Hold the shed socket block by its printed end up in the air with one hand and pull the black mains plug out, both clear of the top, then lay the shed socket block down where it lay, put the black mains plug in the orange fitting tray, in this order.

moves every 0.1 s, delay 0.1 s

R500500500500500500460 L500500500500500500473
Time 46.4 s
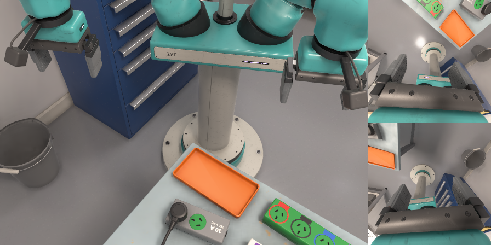C551 R440608372501600500401501516094 L552610353500600500401500516094

R501501498 L498502498500503500500
R504502494 L495504496499507501500
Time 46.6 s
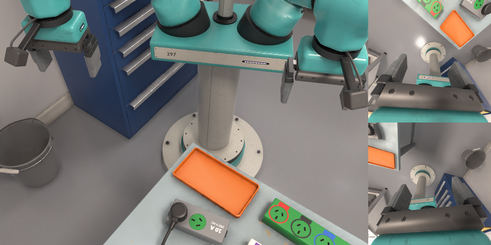C551 R441608372501600499401501516082 L551610353500600500402500518083

R508505487500500499500 L489508492499513502500
R513507480500499498500 L484513487498521503500
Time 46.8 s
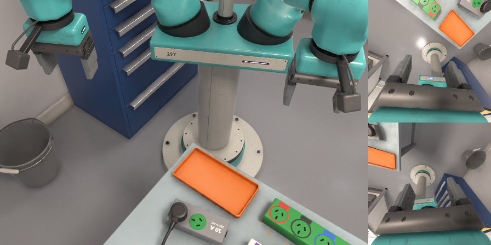C551 R442609370501600500401501516068 L550611352499600499403499523070

R515510476500499498500 L480519483498527504500
R517510474500499498500 L478524482498529505500
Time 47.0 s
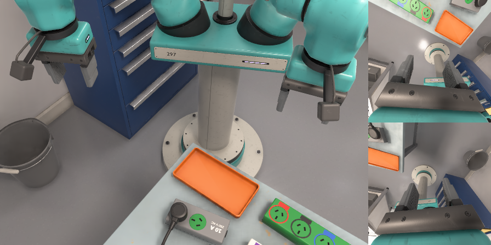C551 R445610365502600500401502515054 L546614349496600498408497540067

R518510473 L477529482498530505500
R518510473500500498500 L478531482497530505500
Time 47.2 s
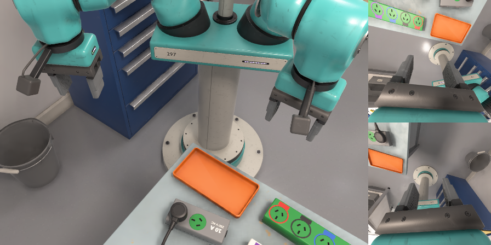C551 R448613360504600500401504514054 L541620345492600498420495560067

R517510473499499498500 L478532482497530505500
R517511473499499498500 L478533482497530504500
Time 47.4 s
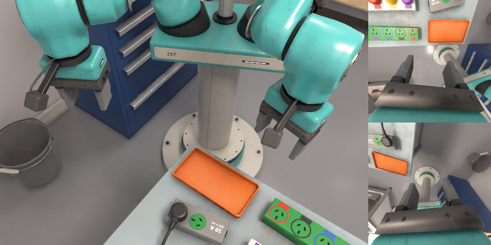C551 R453615352505600500401505514054 L535628340487599499440493580067

R517510474500499498500 L478533483497529504500
R517510473500499498500 L477533483497529505500
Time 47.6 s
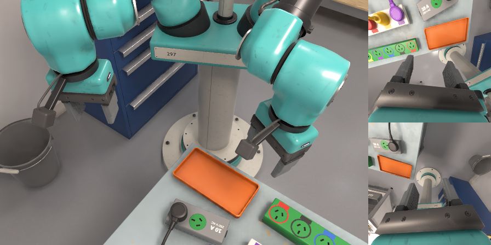C551 R456617348506600500401506513054 L532634337485599500454494589067

R518510473500500498500 L477533483497530505500
R517510473500500498500 L478532483497530505500
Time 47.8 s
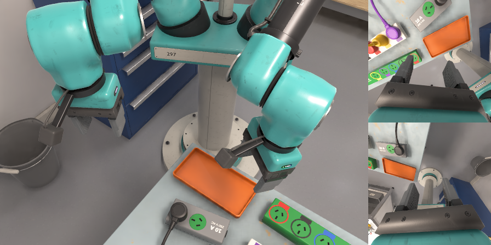C551 R461619341508600500401508513054 L526643332481598502481494598067

R517510473499499498500 L478533483497530504500
R517510473499499498500 L479534483498530504500
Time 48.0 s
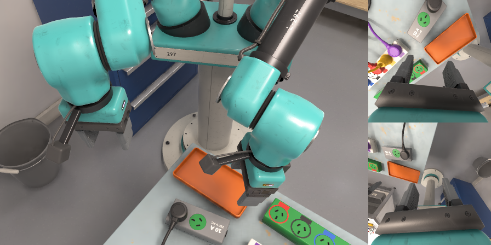C551 R465622335510600500401510512054 L521650329479598505503496600067

R517510474500499498500 L480531485498528504500
R517511475500499498500 L483528487498523504500
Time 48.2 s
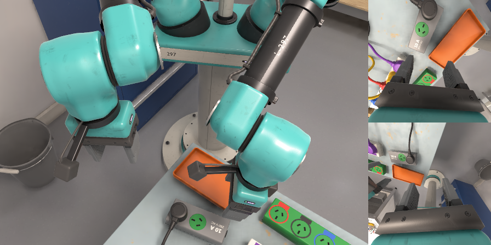C551 R468623331511599500401511512054 L517655326478597508520497598067

R514507480 L488520491498516503500
R509505486500500499500 L495514495499508502500
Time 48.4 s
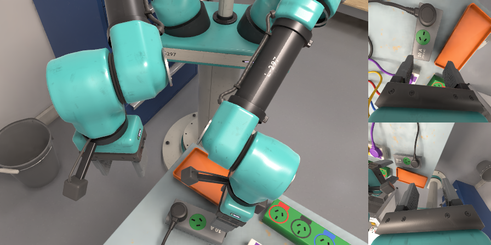C551 R471625326512599500401512511054 L514661323476597510535499593067

R505502492 L498506499
hold
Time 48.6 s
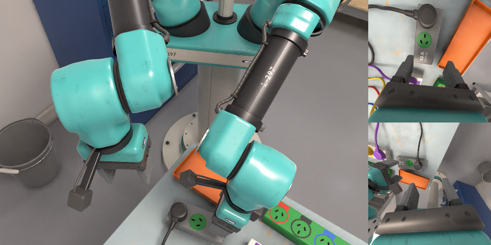C551 R473626323513599500401513511054 L513663322476596511539500592067

hold
hold
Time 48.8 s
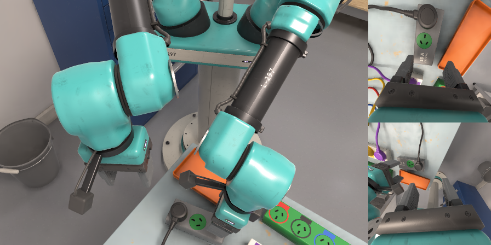C551 R473626323513599500401513511054 L513663323476596511539500592067

L499505496
L497512493500501499500
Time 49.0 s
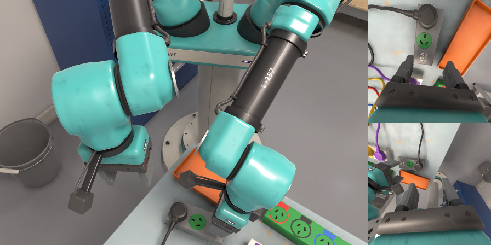C551 R473626323513599500401513511054 L513664322476596510539500592067

L497523492
L497530493
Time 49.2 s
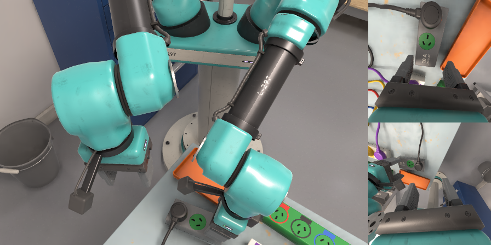C551 R473626323513599500401513511054 L512667321477597511540500592067

L499530496
L499523499
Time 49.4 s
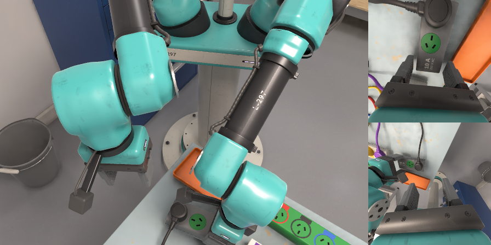C551 R473626323513599500401513511054 L512675319477597511540499592067

L500513500
L500505500
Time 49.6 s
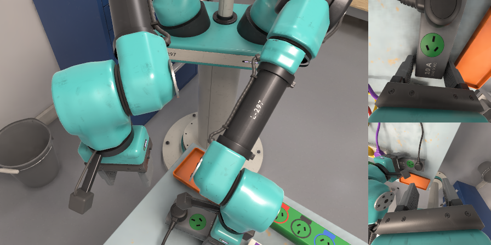C551 R473626323513599500401513511054 L512678319477597511540499592067

hold
L500500500500500500460
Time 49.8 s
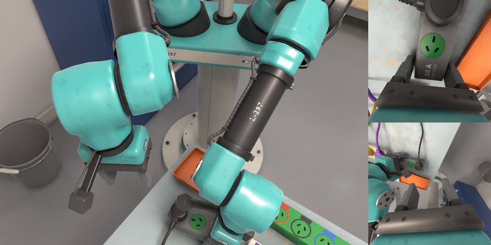C551 R473626323513599500401513511054 L512679319477597511540499592067

L500500500500500500460
L500500500500500500460
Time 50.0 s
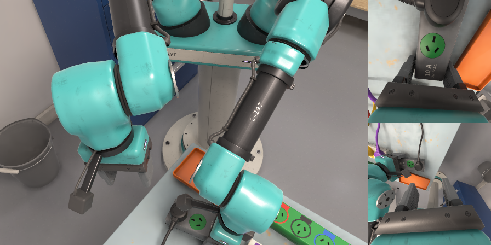C551 R473626323513599500401513511054 L512679319477597511540499592055

L500500500500500500460
L500500500500500500490
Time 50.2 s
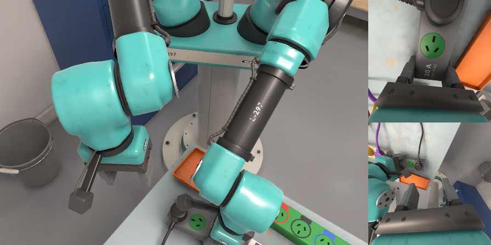C551 R473626323513599500401513511054 L512679319477597511540499592054

L500500500500500500490
L500500500500500500490
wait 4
L500495500
L500487500
L500474500499500501500
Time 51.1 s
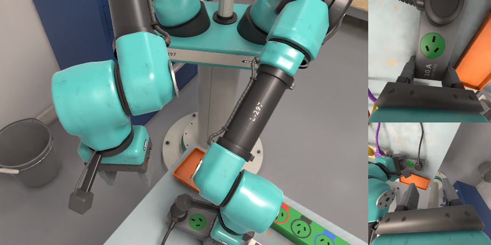C551 R473626323513599500401513511054 L512678319477597511540499592054

R500501500 L500464499498498501500
R503502500 L500459498494494502500
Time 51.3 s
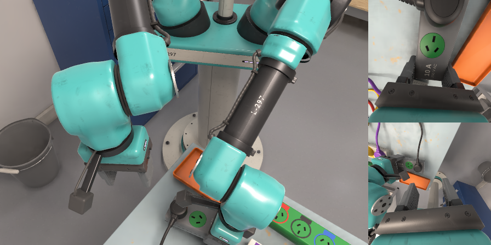C551 R473626323513599500401513511054 L512671319476597510540501592054

R507504500 L499459497490490502500
R513507500 L500468496485485503500
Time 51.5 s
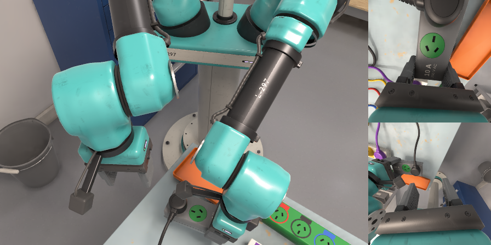C551 R474627323513599500401513511054 L512662319475597503534506594054

R515509500 L500479495482482503500
R514508501 L501488496484485503500
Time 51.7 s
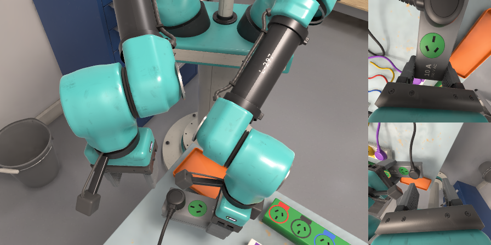C551 R476628323513599500401513511054 L512657318474596492526514595054

R509505501 L500494498488489502500
R508504500 L501499498490490502500
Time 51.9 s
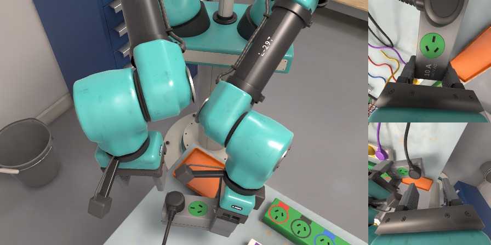C551 R479630323513599500401513511054 L512655317474594477514527595054

R508504500 L500499497490491502500
R508505500 L501499497490492501500
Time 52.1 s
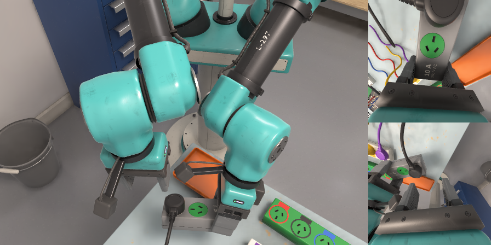C551 R481631323513599500401513511054 L512654316476591467505535593054

R508505500 L501499498491493501500
R508505500 L501499498493493502500
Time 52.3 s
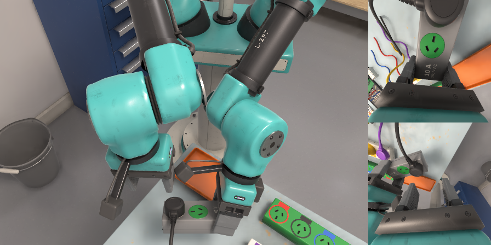C551 R483632323513599500401513511054 L512654316478589459499542591054

R508504501 L501499498493494502500
R508504501 L500499499494495502500
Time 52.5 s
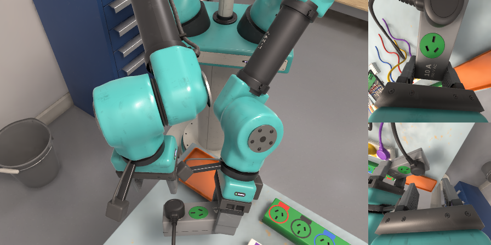C551 R485633323513599500401513511054 L512654316479586454494546589054

R507504500
R504503500 L500500500498499501500
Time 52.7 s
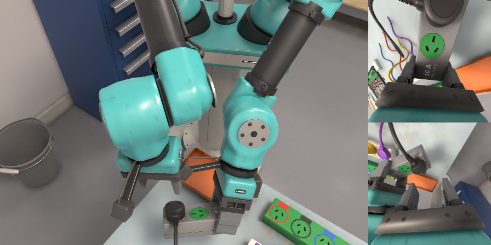C551 R486634323513599500401513511054 L512654316480584450491549587054

R502501500
hold
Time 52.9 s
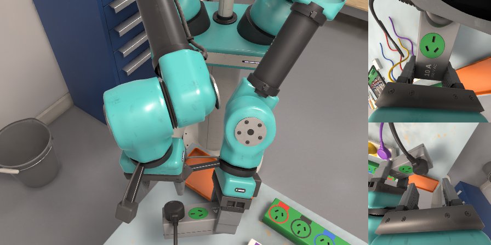C551 R487634323513599500401513511054 L512654316479584450491550586054

hold
hold
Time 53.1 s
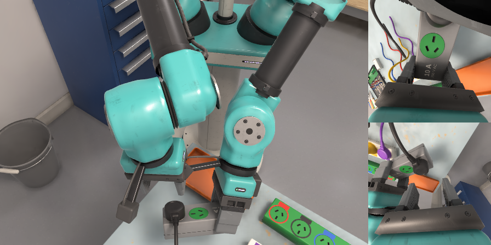C551 R487634323513599500401513511054 L512654316479584449491550586054

R502503498500501499500
R505508496
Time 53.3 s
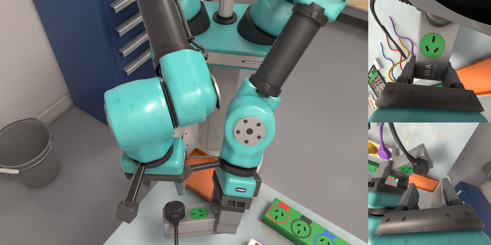C551 R487634323513599500401513511054 L512654316480584449491550586054

R508516493500500499500
R510522490500499499500
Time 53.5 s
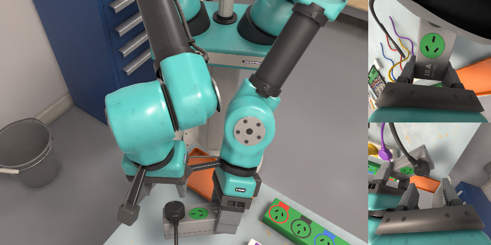C551 R488636322514599500402514512054 L512654316480584449491550586054

R509522490
R506516492500500499500
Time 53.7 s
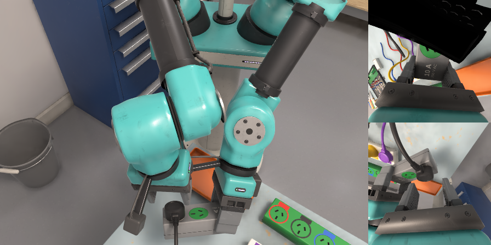C551 R490641320514599500402514511054 L512654316480584449491550586054

R503509495
R501505498
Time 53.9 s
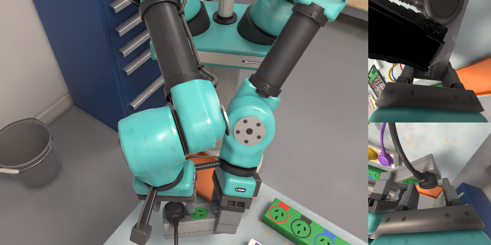C551 R492645318515599500402515511054 L512654316480584449491550586054

R500502500
hold
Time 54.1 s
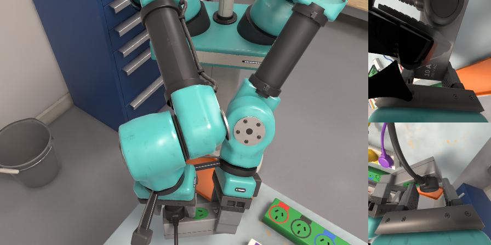C551 R492646318515599500402515511054 L512654316480584449491550586054

R500500500500500500460
R500500500500500500460
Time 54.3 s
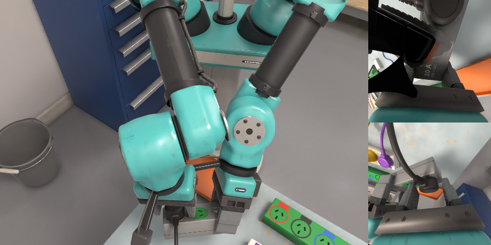C551 R492646318515599500402515511054 L512654316480584449491550586054

R500501500500500500460
R500500500500500500460
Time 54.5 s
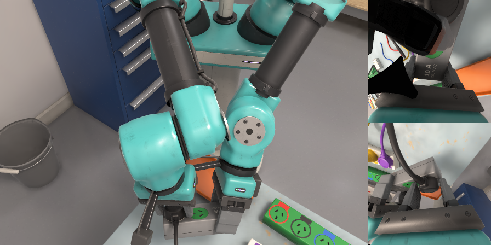C551 R492646318515599500402515511038 L512654316480584449491550586054

R500500500500500500462
hold
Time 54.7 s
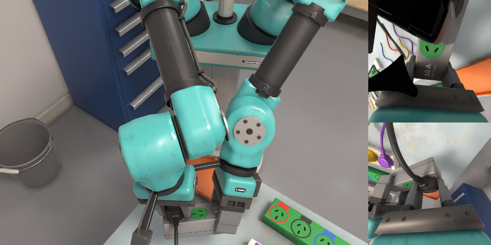C551 R492646318515599500402515511036 L512654316480584449491550586054

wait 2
R500498501499501501500
R500496502499501502500
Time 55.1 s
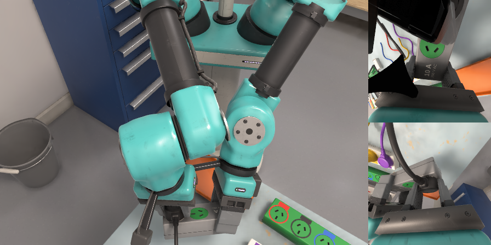C551 R492646318515599500402515512036 L512654316480584449491550586054

R501495503496501501500
R500496503495500500500
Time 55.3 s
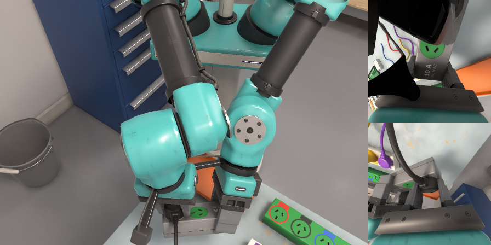C551 R492645319514599498402514512036 L512653316478583449491550586054

R501495502502501502500
R501496501509501505500
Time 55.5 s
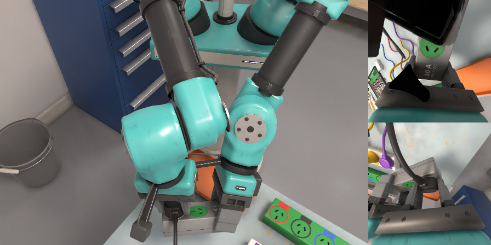C551 R492644319513599497402513513036 L512653316478583449492550586054

R501497501502500501500
R500498502493499497500 L501502498
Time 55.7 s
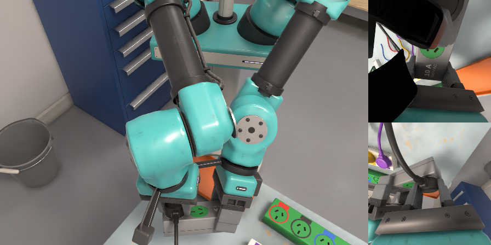C551 R492644319511599500402511514036 L512653316477583449491550586054

R500497502499500500500
R501496501508501504500
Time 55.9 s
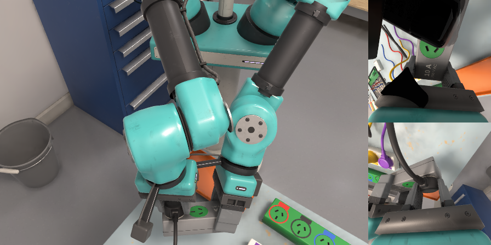C551 R492644319512599496402513513036 L512653316477583449492551586054

R501497501502500501500
R500498502492499496500
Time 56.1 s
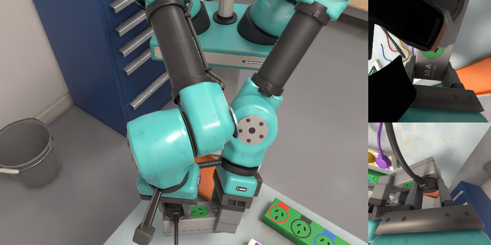C551 R492644319510600502401509514036 L512653316477583449491550586054

R500497502498500499500
R501496501508501504500
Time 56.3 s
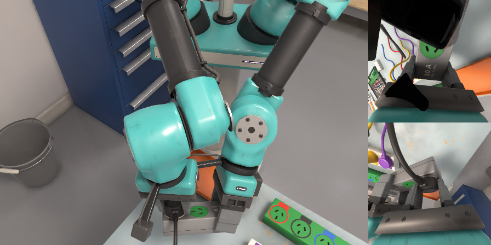C551 R492644319512599496402513513036 L512653316477583449492551586054

R501497501502500501500
R499498502493499496500
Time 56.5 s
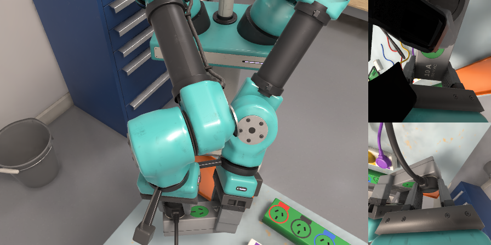C551 R492644319509600502401509514036 L512653316477583449491550586054

R499497502499500499500
R501496501508501504500
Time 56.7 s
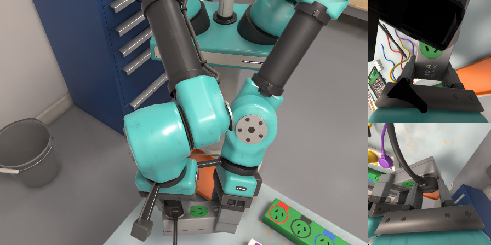C551 R492644319512599496402513513036 L512653316477583449492551586054

R501497501502500501500
R500498502492499496500
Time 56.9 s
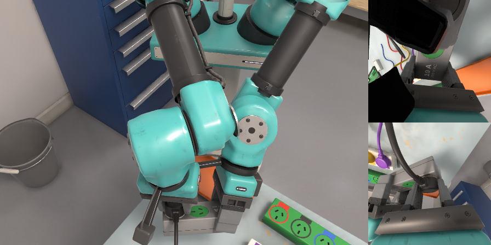C551 R492644319509600502401509514036 L512653316477583449491550586054

R500497502498500499500
R501496501508501504500
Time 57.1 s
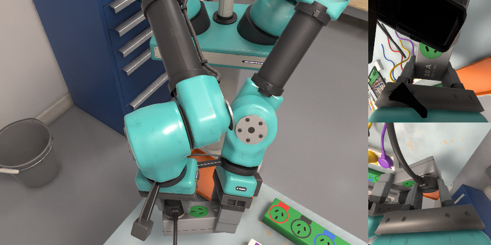C551 R492644319511599497402512514036 L512653316477583449492551586054

R501497501502500501500 L501503499
R499498502493499496500 L500502499500498499500
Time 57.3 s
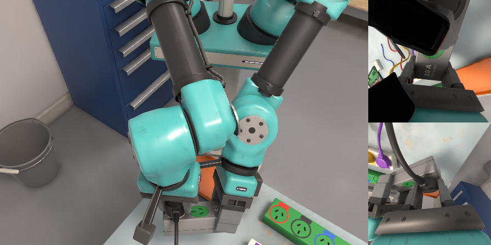C551 R492643319509600502401508514036 L512653316478583449491550586054

R500497502499500499500
R501497501508502504500
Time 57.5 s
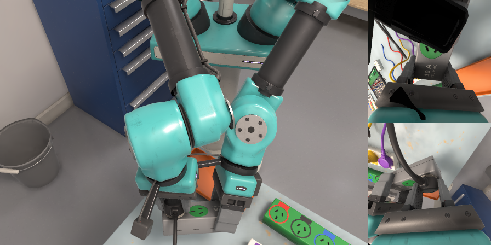C551 R492643319511599498402511514036 L512653316478583449492550586054

R501497501502500501500
R499498502493498496500
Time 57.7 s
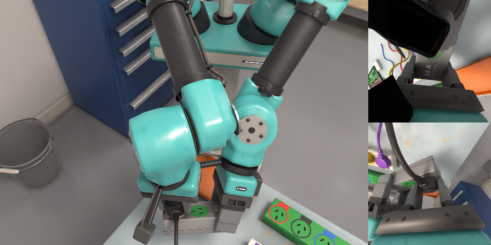C551 R492643319508600502401508515036 L512653316477583449491550586054

R500497502498500499500
R501496501507502504500
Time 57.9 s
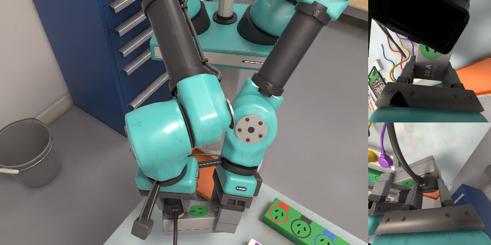C551 R492643320511599497402511514036 L512653316477583449492550586054

R501497501502500501500
R500499502493499496500
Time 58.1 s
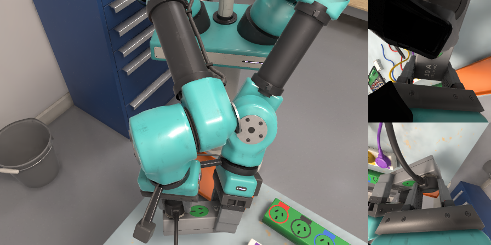C551 R492643319508600501401508515036 L512653316477583449491550586054

R500497502499500499500
R501496501508501504500
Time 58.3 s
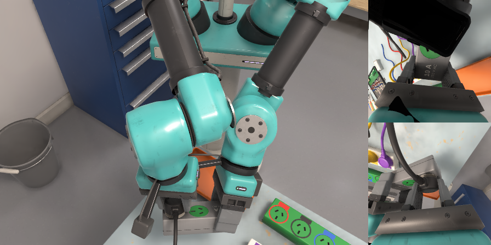C551 R492643320511599496402512514036 L512653316477583449492551586054

R501497501502500501500
R499499502492499496500
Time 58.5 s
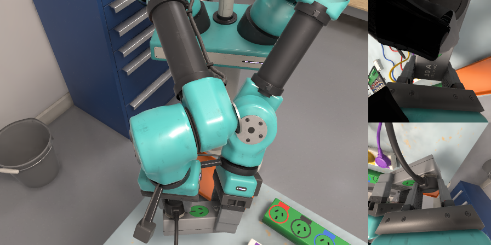C551 R492643320508600500401508514036 L512653316477583449491550586054

R499498502498500499500
R501496500509502504500
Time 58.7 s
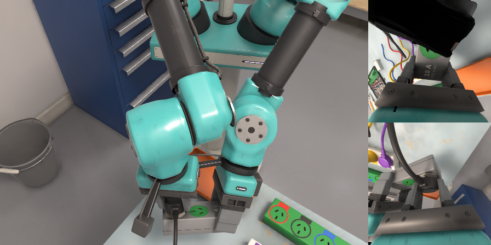C551 R492643320511599495402512514036 L512653316477583449492550586054

R501496501506501503500
R500497503497500499500
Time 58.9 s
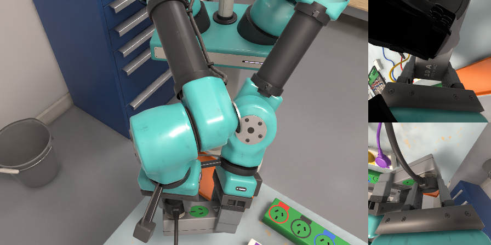C551 R493642320507600503401507515036 L512653316478583449491550586054

R499495503496500498500
R500494503
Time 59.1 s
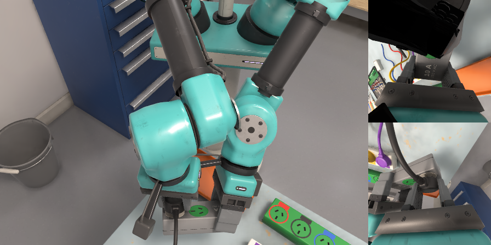C551 R492642320509600499402509515036 L512653316477583449492550586054

hold
hold
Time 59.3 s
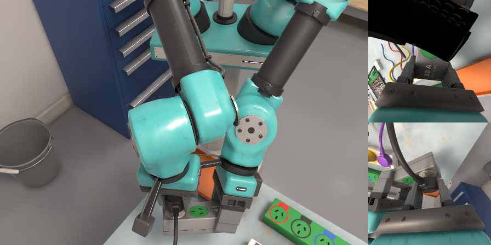C551 R492641321509600499402509515036 L512654316479583449491550586054

hold
hold
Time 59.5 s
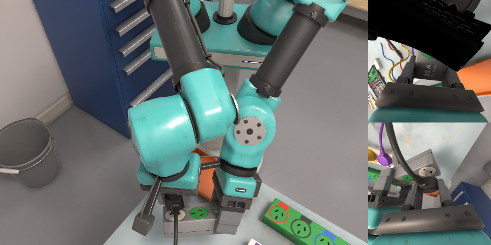C551 R492641321509600499402509515036 L512654316479584449490550586054

hold
hold
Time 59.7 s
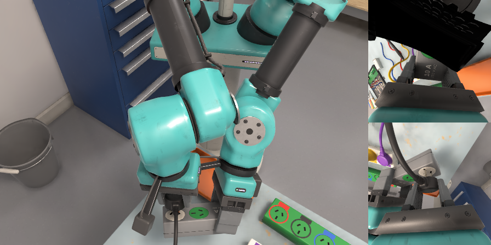C551 R492641321509600499402509515036 L512654316479584449490550586054

hold
hold
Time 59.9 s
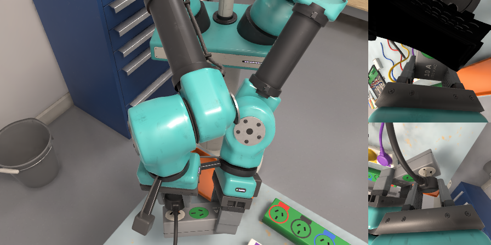C551 R492641321509600499402509515036 L512654316479584449490550586054

hold
hold
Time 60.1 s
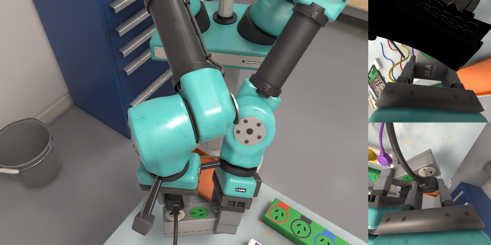C551 R492641321509600499402509515036 L512654316479584449490550586054

hold
hold
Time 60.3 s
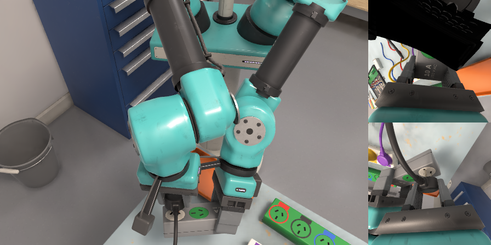C551 R492641321509600499402509515036 L512654316479584449490550586054

hold
hold
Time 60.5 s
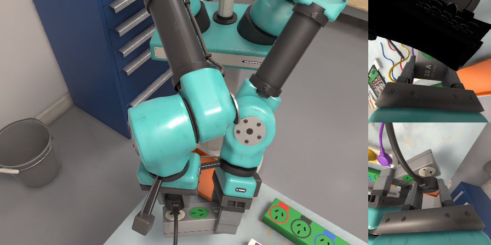C551 R492641321509600499402509515036 L512654316479584449490550586054

hold
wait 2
R499497502
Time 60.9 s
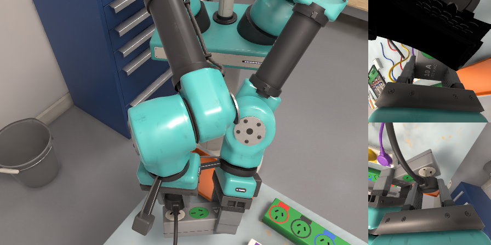C551 R492641321509600499402509515036 L512654316479584449490550586054

R498493504
R497489505
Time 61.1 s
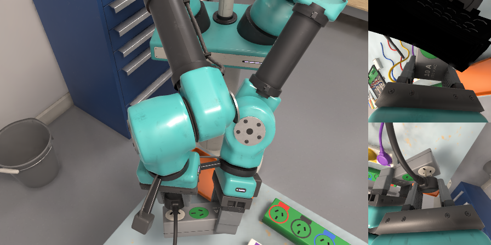C551 R492640322509600499402509515036 L512654316479584449490550586054

R496488506 L500500500501500500500
R494492505503498500500 L500500500503502499500
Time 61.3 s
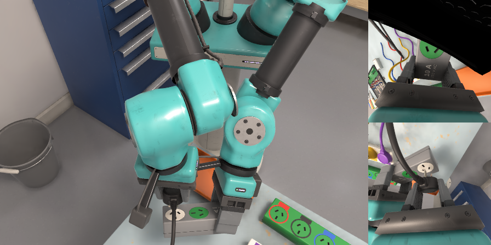C551 R491637323509600499402509515036 L512654316479584450491550586054

R492496503505497500500 L500500501505505499500
R490498502506497501500 L501500501506506498500
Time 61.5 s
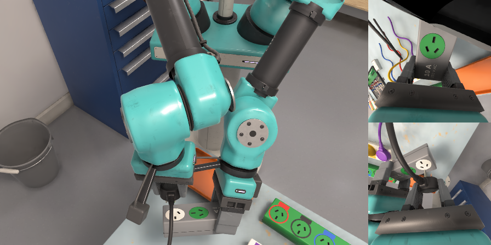C551 R490636324509600502401509513036 L512654316479585452493548588054

R490498502507497501500 L500500502507506498500
R490500502507496501500 L499500502508507498500
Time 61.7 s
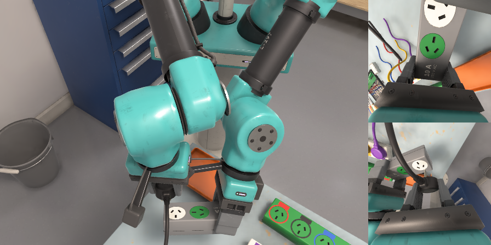C551 R487635324508599508401507511036 L512654316478588458499542591054

R490500502507496501500 L499500503508508499500
R490500502507496501500 L499500503508507499500
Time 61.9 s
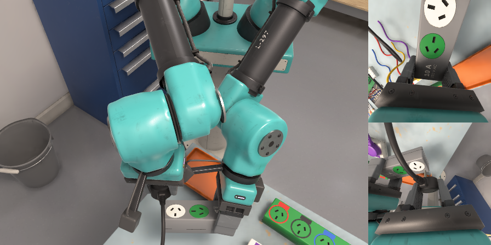C551 R485635324507599512401506509036 L512654316477590463503539592054

R490501501508496501500 L499501502509508498500
R487500502509496501500 L499503503513512497500
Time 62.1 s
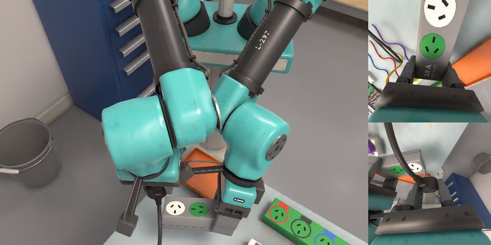C551 R483636325506598518400505506036 L512654317476592470508533594054

R485500502511495502500 L499506505517516496500
R488499501508496502500 L499515505518518496500
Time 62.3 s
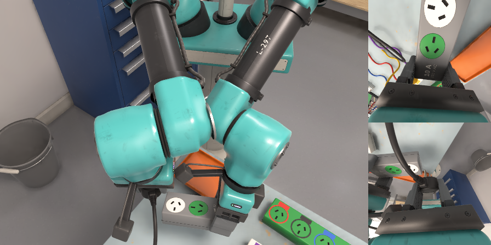C551 R479635325503596527400503502036 L512656318476596487522519596054

R495500501504498501500 L500525504517517497500
L501536503512511498500
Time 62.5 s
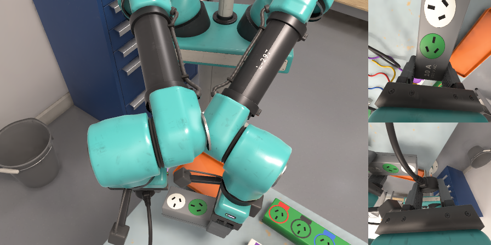C551 R478635325502595530400502500036 L512661319478597502535506593054

L501543501507506499500
L501540500
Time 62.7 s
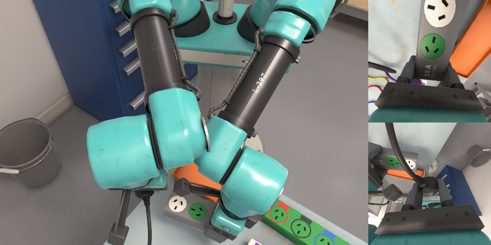C551 R478636326502595531400502500036 L512667319479597507539502592054

L500531500
L501517500
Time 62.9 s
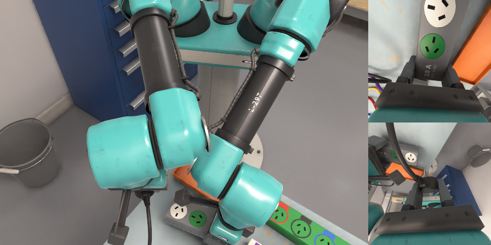C551 R478635325502595531400502500036 L512676319479597509540500592054

L501508500500500499512
hold
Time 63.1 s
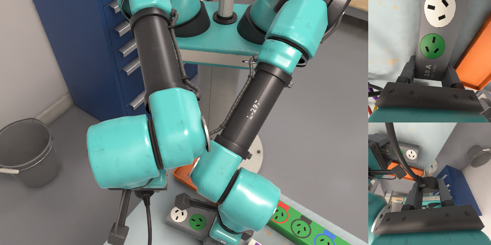C551 R478635325502595531400502500036 L512679319479597509540500592060

L500501500
hold
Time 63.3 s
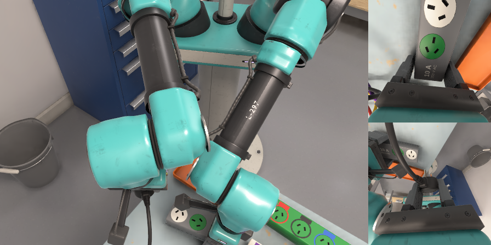C551 R478635325502595531400502500036 L512679319480597509540500592066

hold
hold
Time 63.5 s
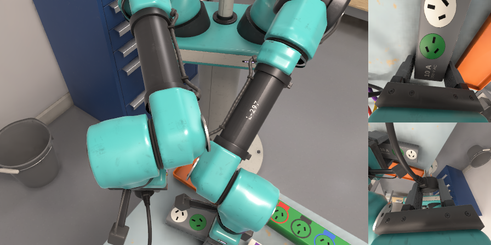C551 R478635325502595531400502500036 L512679319480597509540500592066

hold
hold
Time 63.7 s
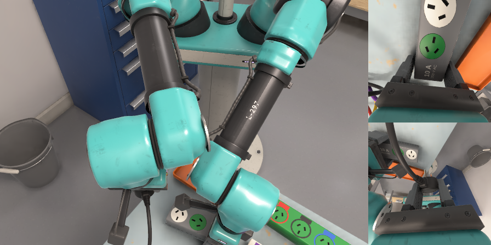C551 R478635325502595531400502500036 L512679319480597509540500592066

hold
hold
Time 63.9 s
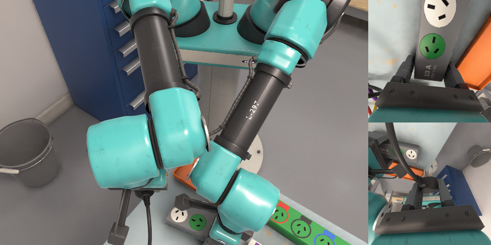C551 R478635325502595531400502500036 L512679319480597509540500592066

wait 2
L500494500
L500487500
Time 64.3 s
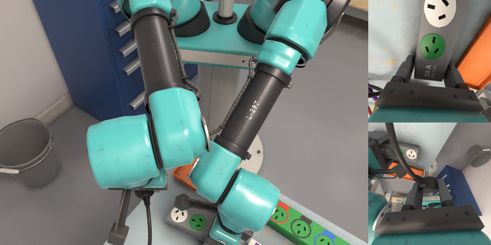C551 R478635325502595531400502500036 L512679319480597509540500592066

L500475500
L501466501
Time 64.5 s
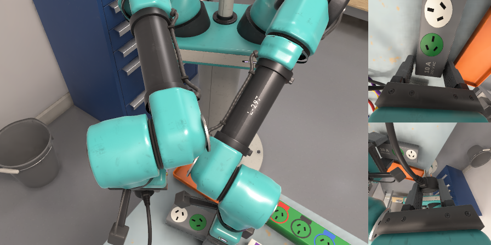C551 R478636325502595531400502500036 L512673319480597509540500592066

L509458502
L520456504
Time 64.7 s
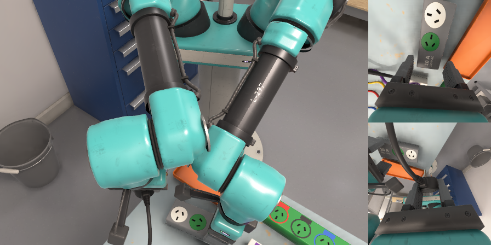C551 R478635325502595531400502500036 L514665320480597509540500592066

R504500503501499500500 L535456507
R509500507 L546459511
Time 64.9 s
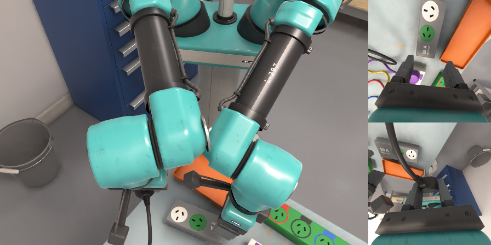C551 R478636326502595531400502500036 L521655321480597509540500592066

R520499516503498500500 L552467512
R529499524505497500500 L554476512
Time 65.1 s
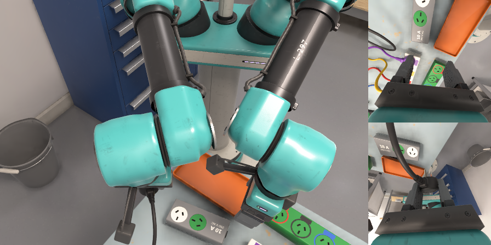C551 R480636328502595532400502499036 L529649323479597509540500592066

R536500529506497501500 L555487511
R538502531507497501500 L555495512
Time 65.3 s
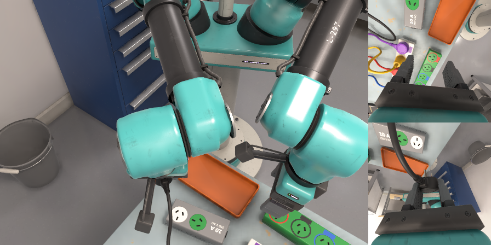C551 R487636334500593536400502497036 L540644326479597509540500592066

R540510532507496501500 L554499512
R540520532507496501500 L554500512
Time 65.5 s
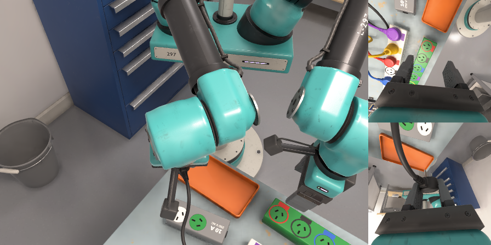C551 R498638343498591542400500494036 L555644329479597509540500592066

R536528529506497501500 L551500511
R531534525506497500500 L547500510
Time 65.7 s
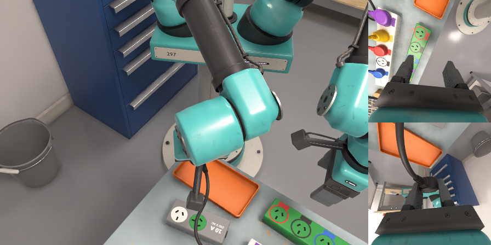C551 R504642348496589545400500492036 L564644331479597509540500592066

R522537518 L535500507
R512537510502499500500 L521500504
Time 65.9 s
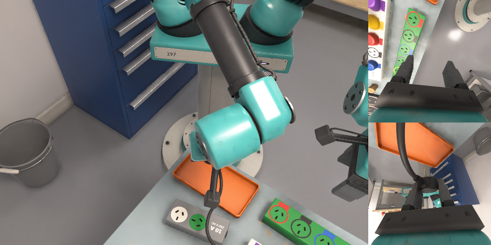C551 R511652353495587549401500489036 L575644333479597509540500592066

R505538504 L509500502
R501539501
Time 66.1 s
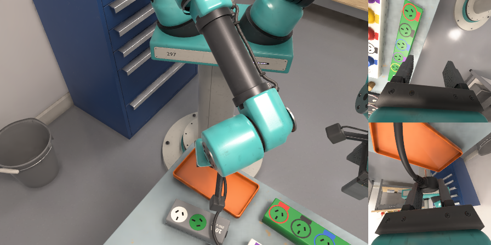C551 R512660355495587550401500489036 L577644334479597509540500592066

R499533500
R500525500
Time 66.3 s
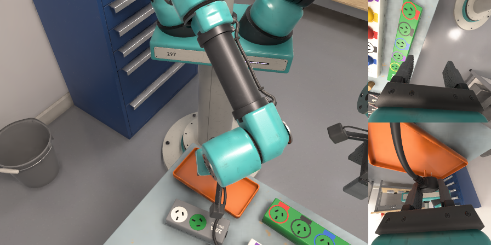C551 R512666355495587550401500489036 L577644334479597509540500592066

R500516500
R500507499 L500500500
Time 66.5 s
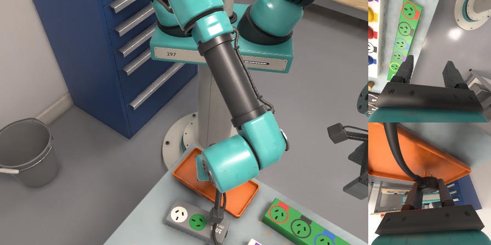C551 R512671355495587549401500489036 L577644334480597509540500592066

hold
R500500500501500500500
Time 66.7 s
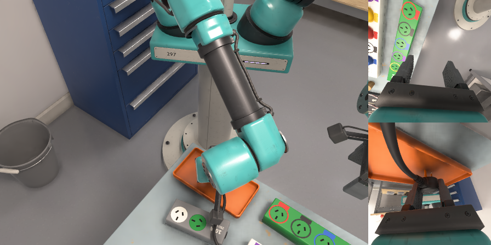C551 R512671354495587549401500489036 L577644334480597509540500592066

hold
hold
R500500500500500500528
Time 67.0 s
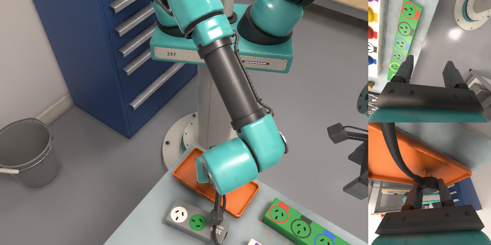C551 R512671354495587549401500489036 L577644334480597509540500592066

hold
hold
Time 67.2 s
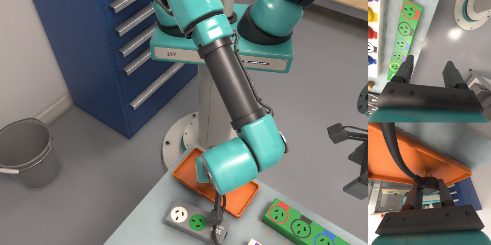C551 R512671354495587549401500490041 L577644334480597509540500592066

hold
hold
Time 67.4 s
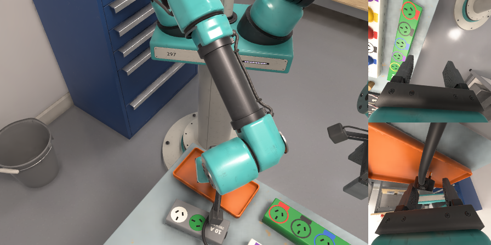C551 R512671354495587549401500489064 L577644334480597509540500592066

hold
R500497500
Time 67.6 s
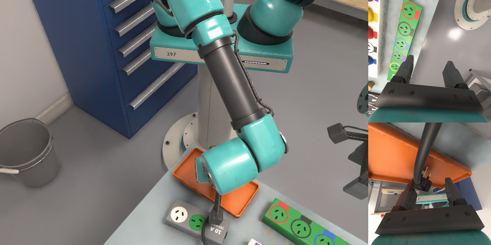C551 R512671354495587549401500489064 L577644334480597509540500592066

R500490500
R500478500
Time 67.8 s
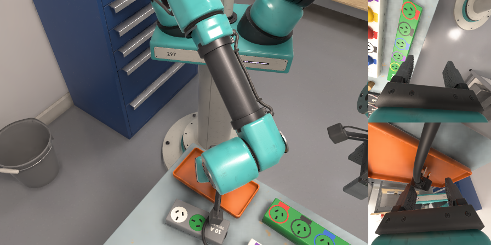C551 R512671354495587550401500489064 L577644334480597509540500592066

R500464500
R500456500
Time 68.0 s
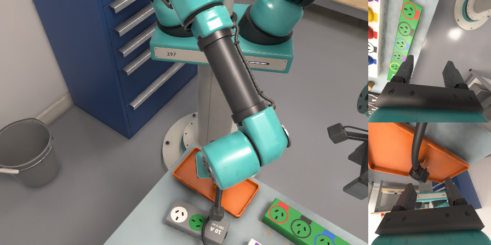C551 R512665354495587549401500489064 L577644334480597509540500592066

R500453500
R500460500
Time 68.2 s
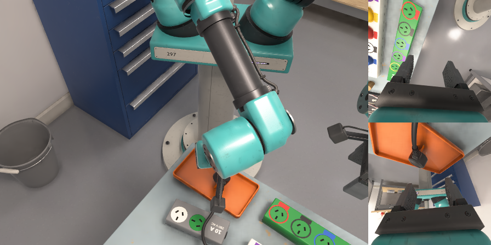C551 R512655354495587549401500489064 L577644334480597509540500592066

R500471500
R500485500
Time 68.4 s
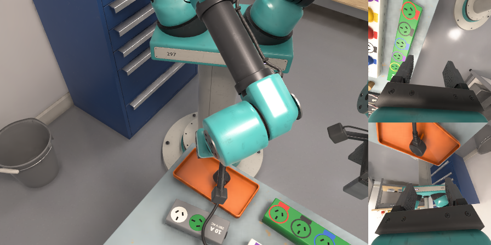C551 R512646354495587549401500489064 L577644334480597509540500592066

R500494500
hold
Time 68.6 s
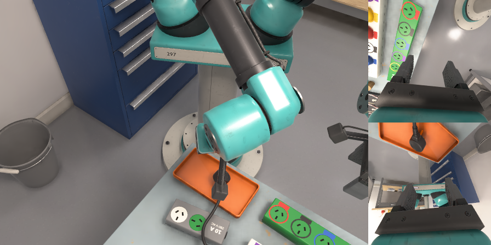C551 R512644355495587549401500489064 L577644334480597509540500592066

hold
hold
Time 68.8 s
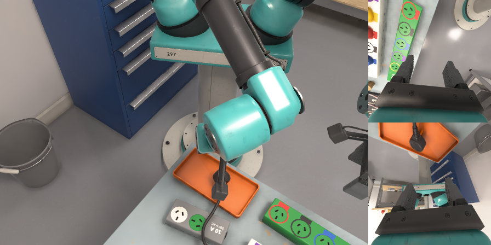C551 R512644355495587549401500489064 L577644334480597509540500592066

hold
hold
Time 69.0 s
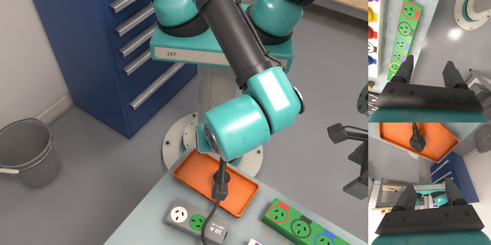C551 R512644355495587549401500489064 L577644334480597509540500592066

hold
hold
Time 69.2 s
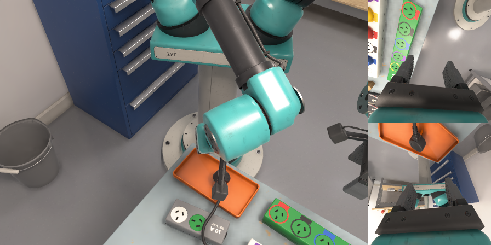C551 R512644354495587549401500489064 L577644334480597509540500592066

hold
hold
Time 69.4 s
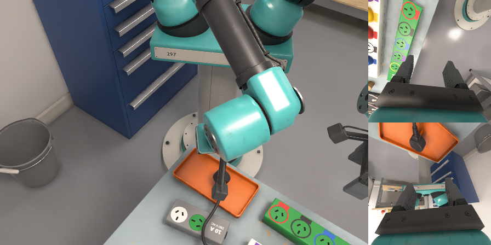C551 R512644354495587549401500489064 L577644334480597509540500592066

done
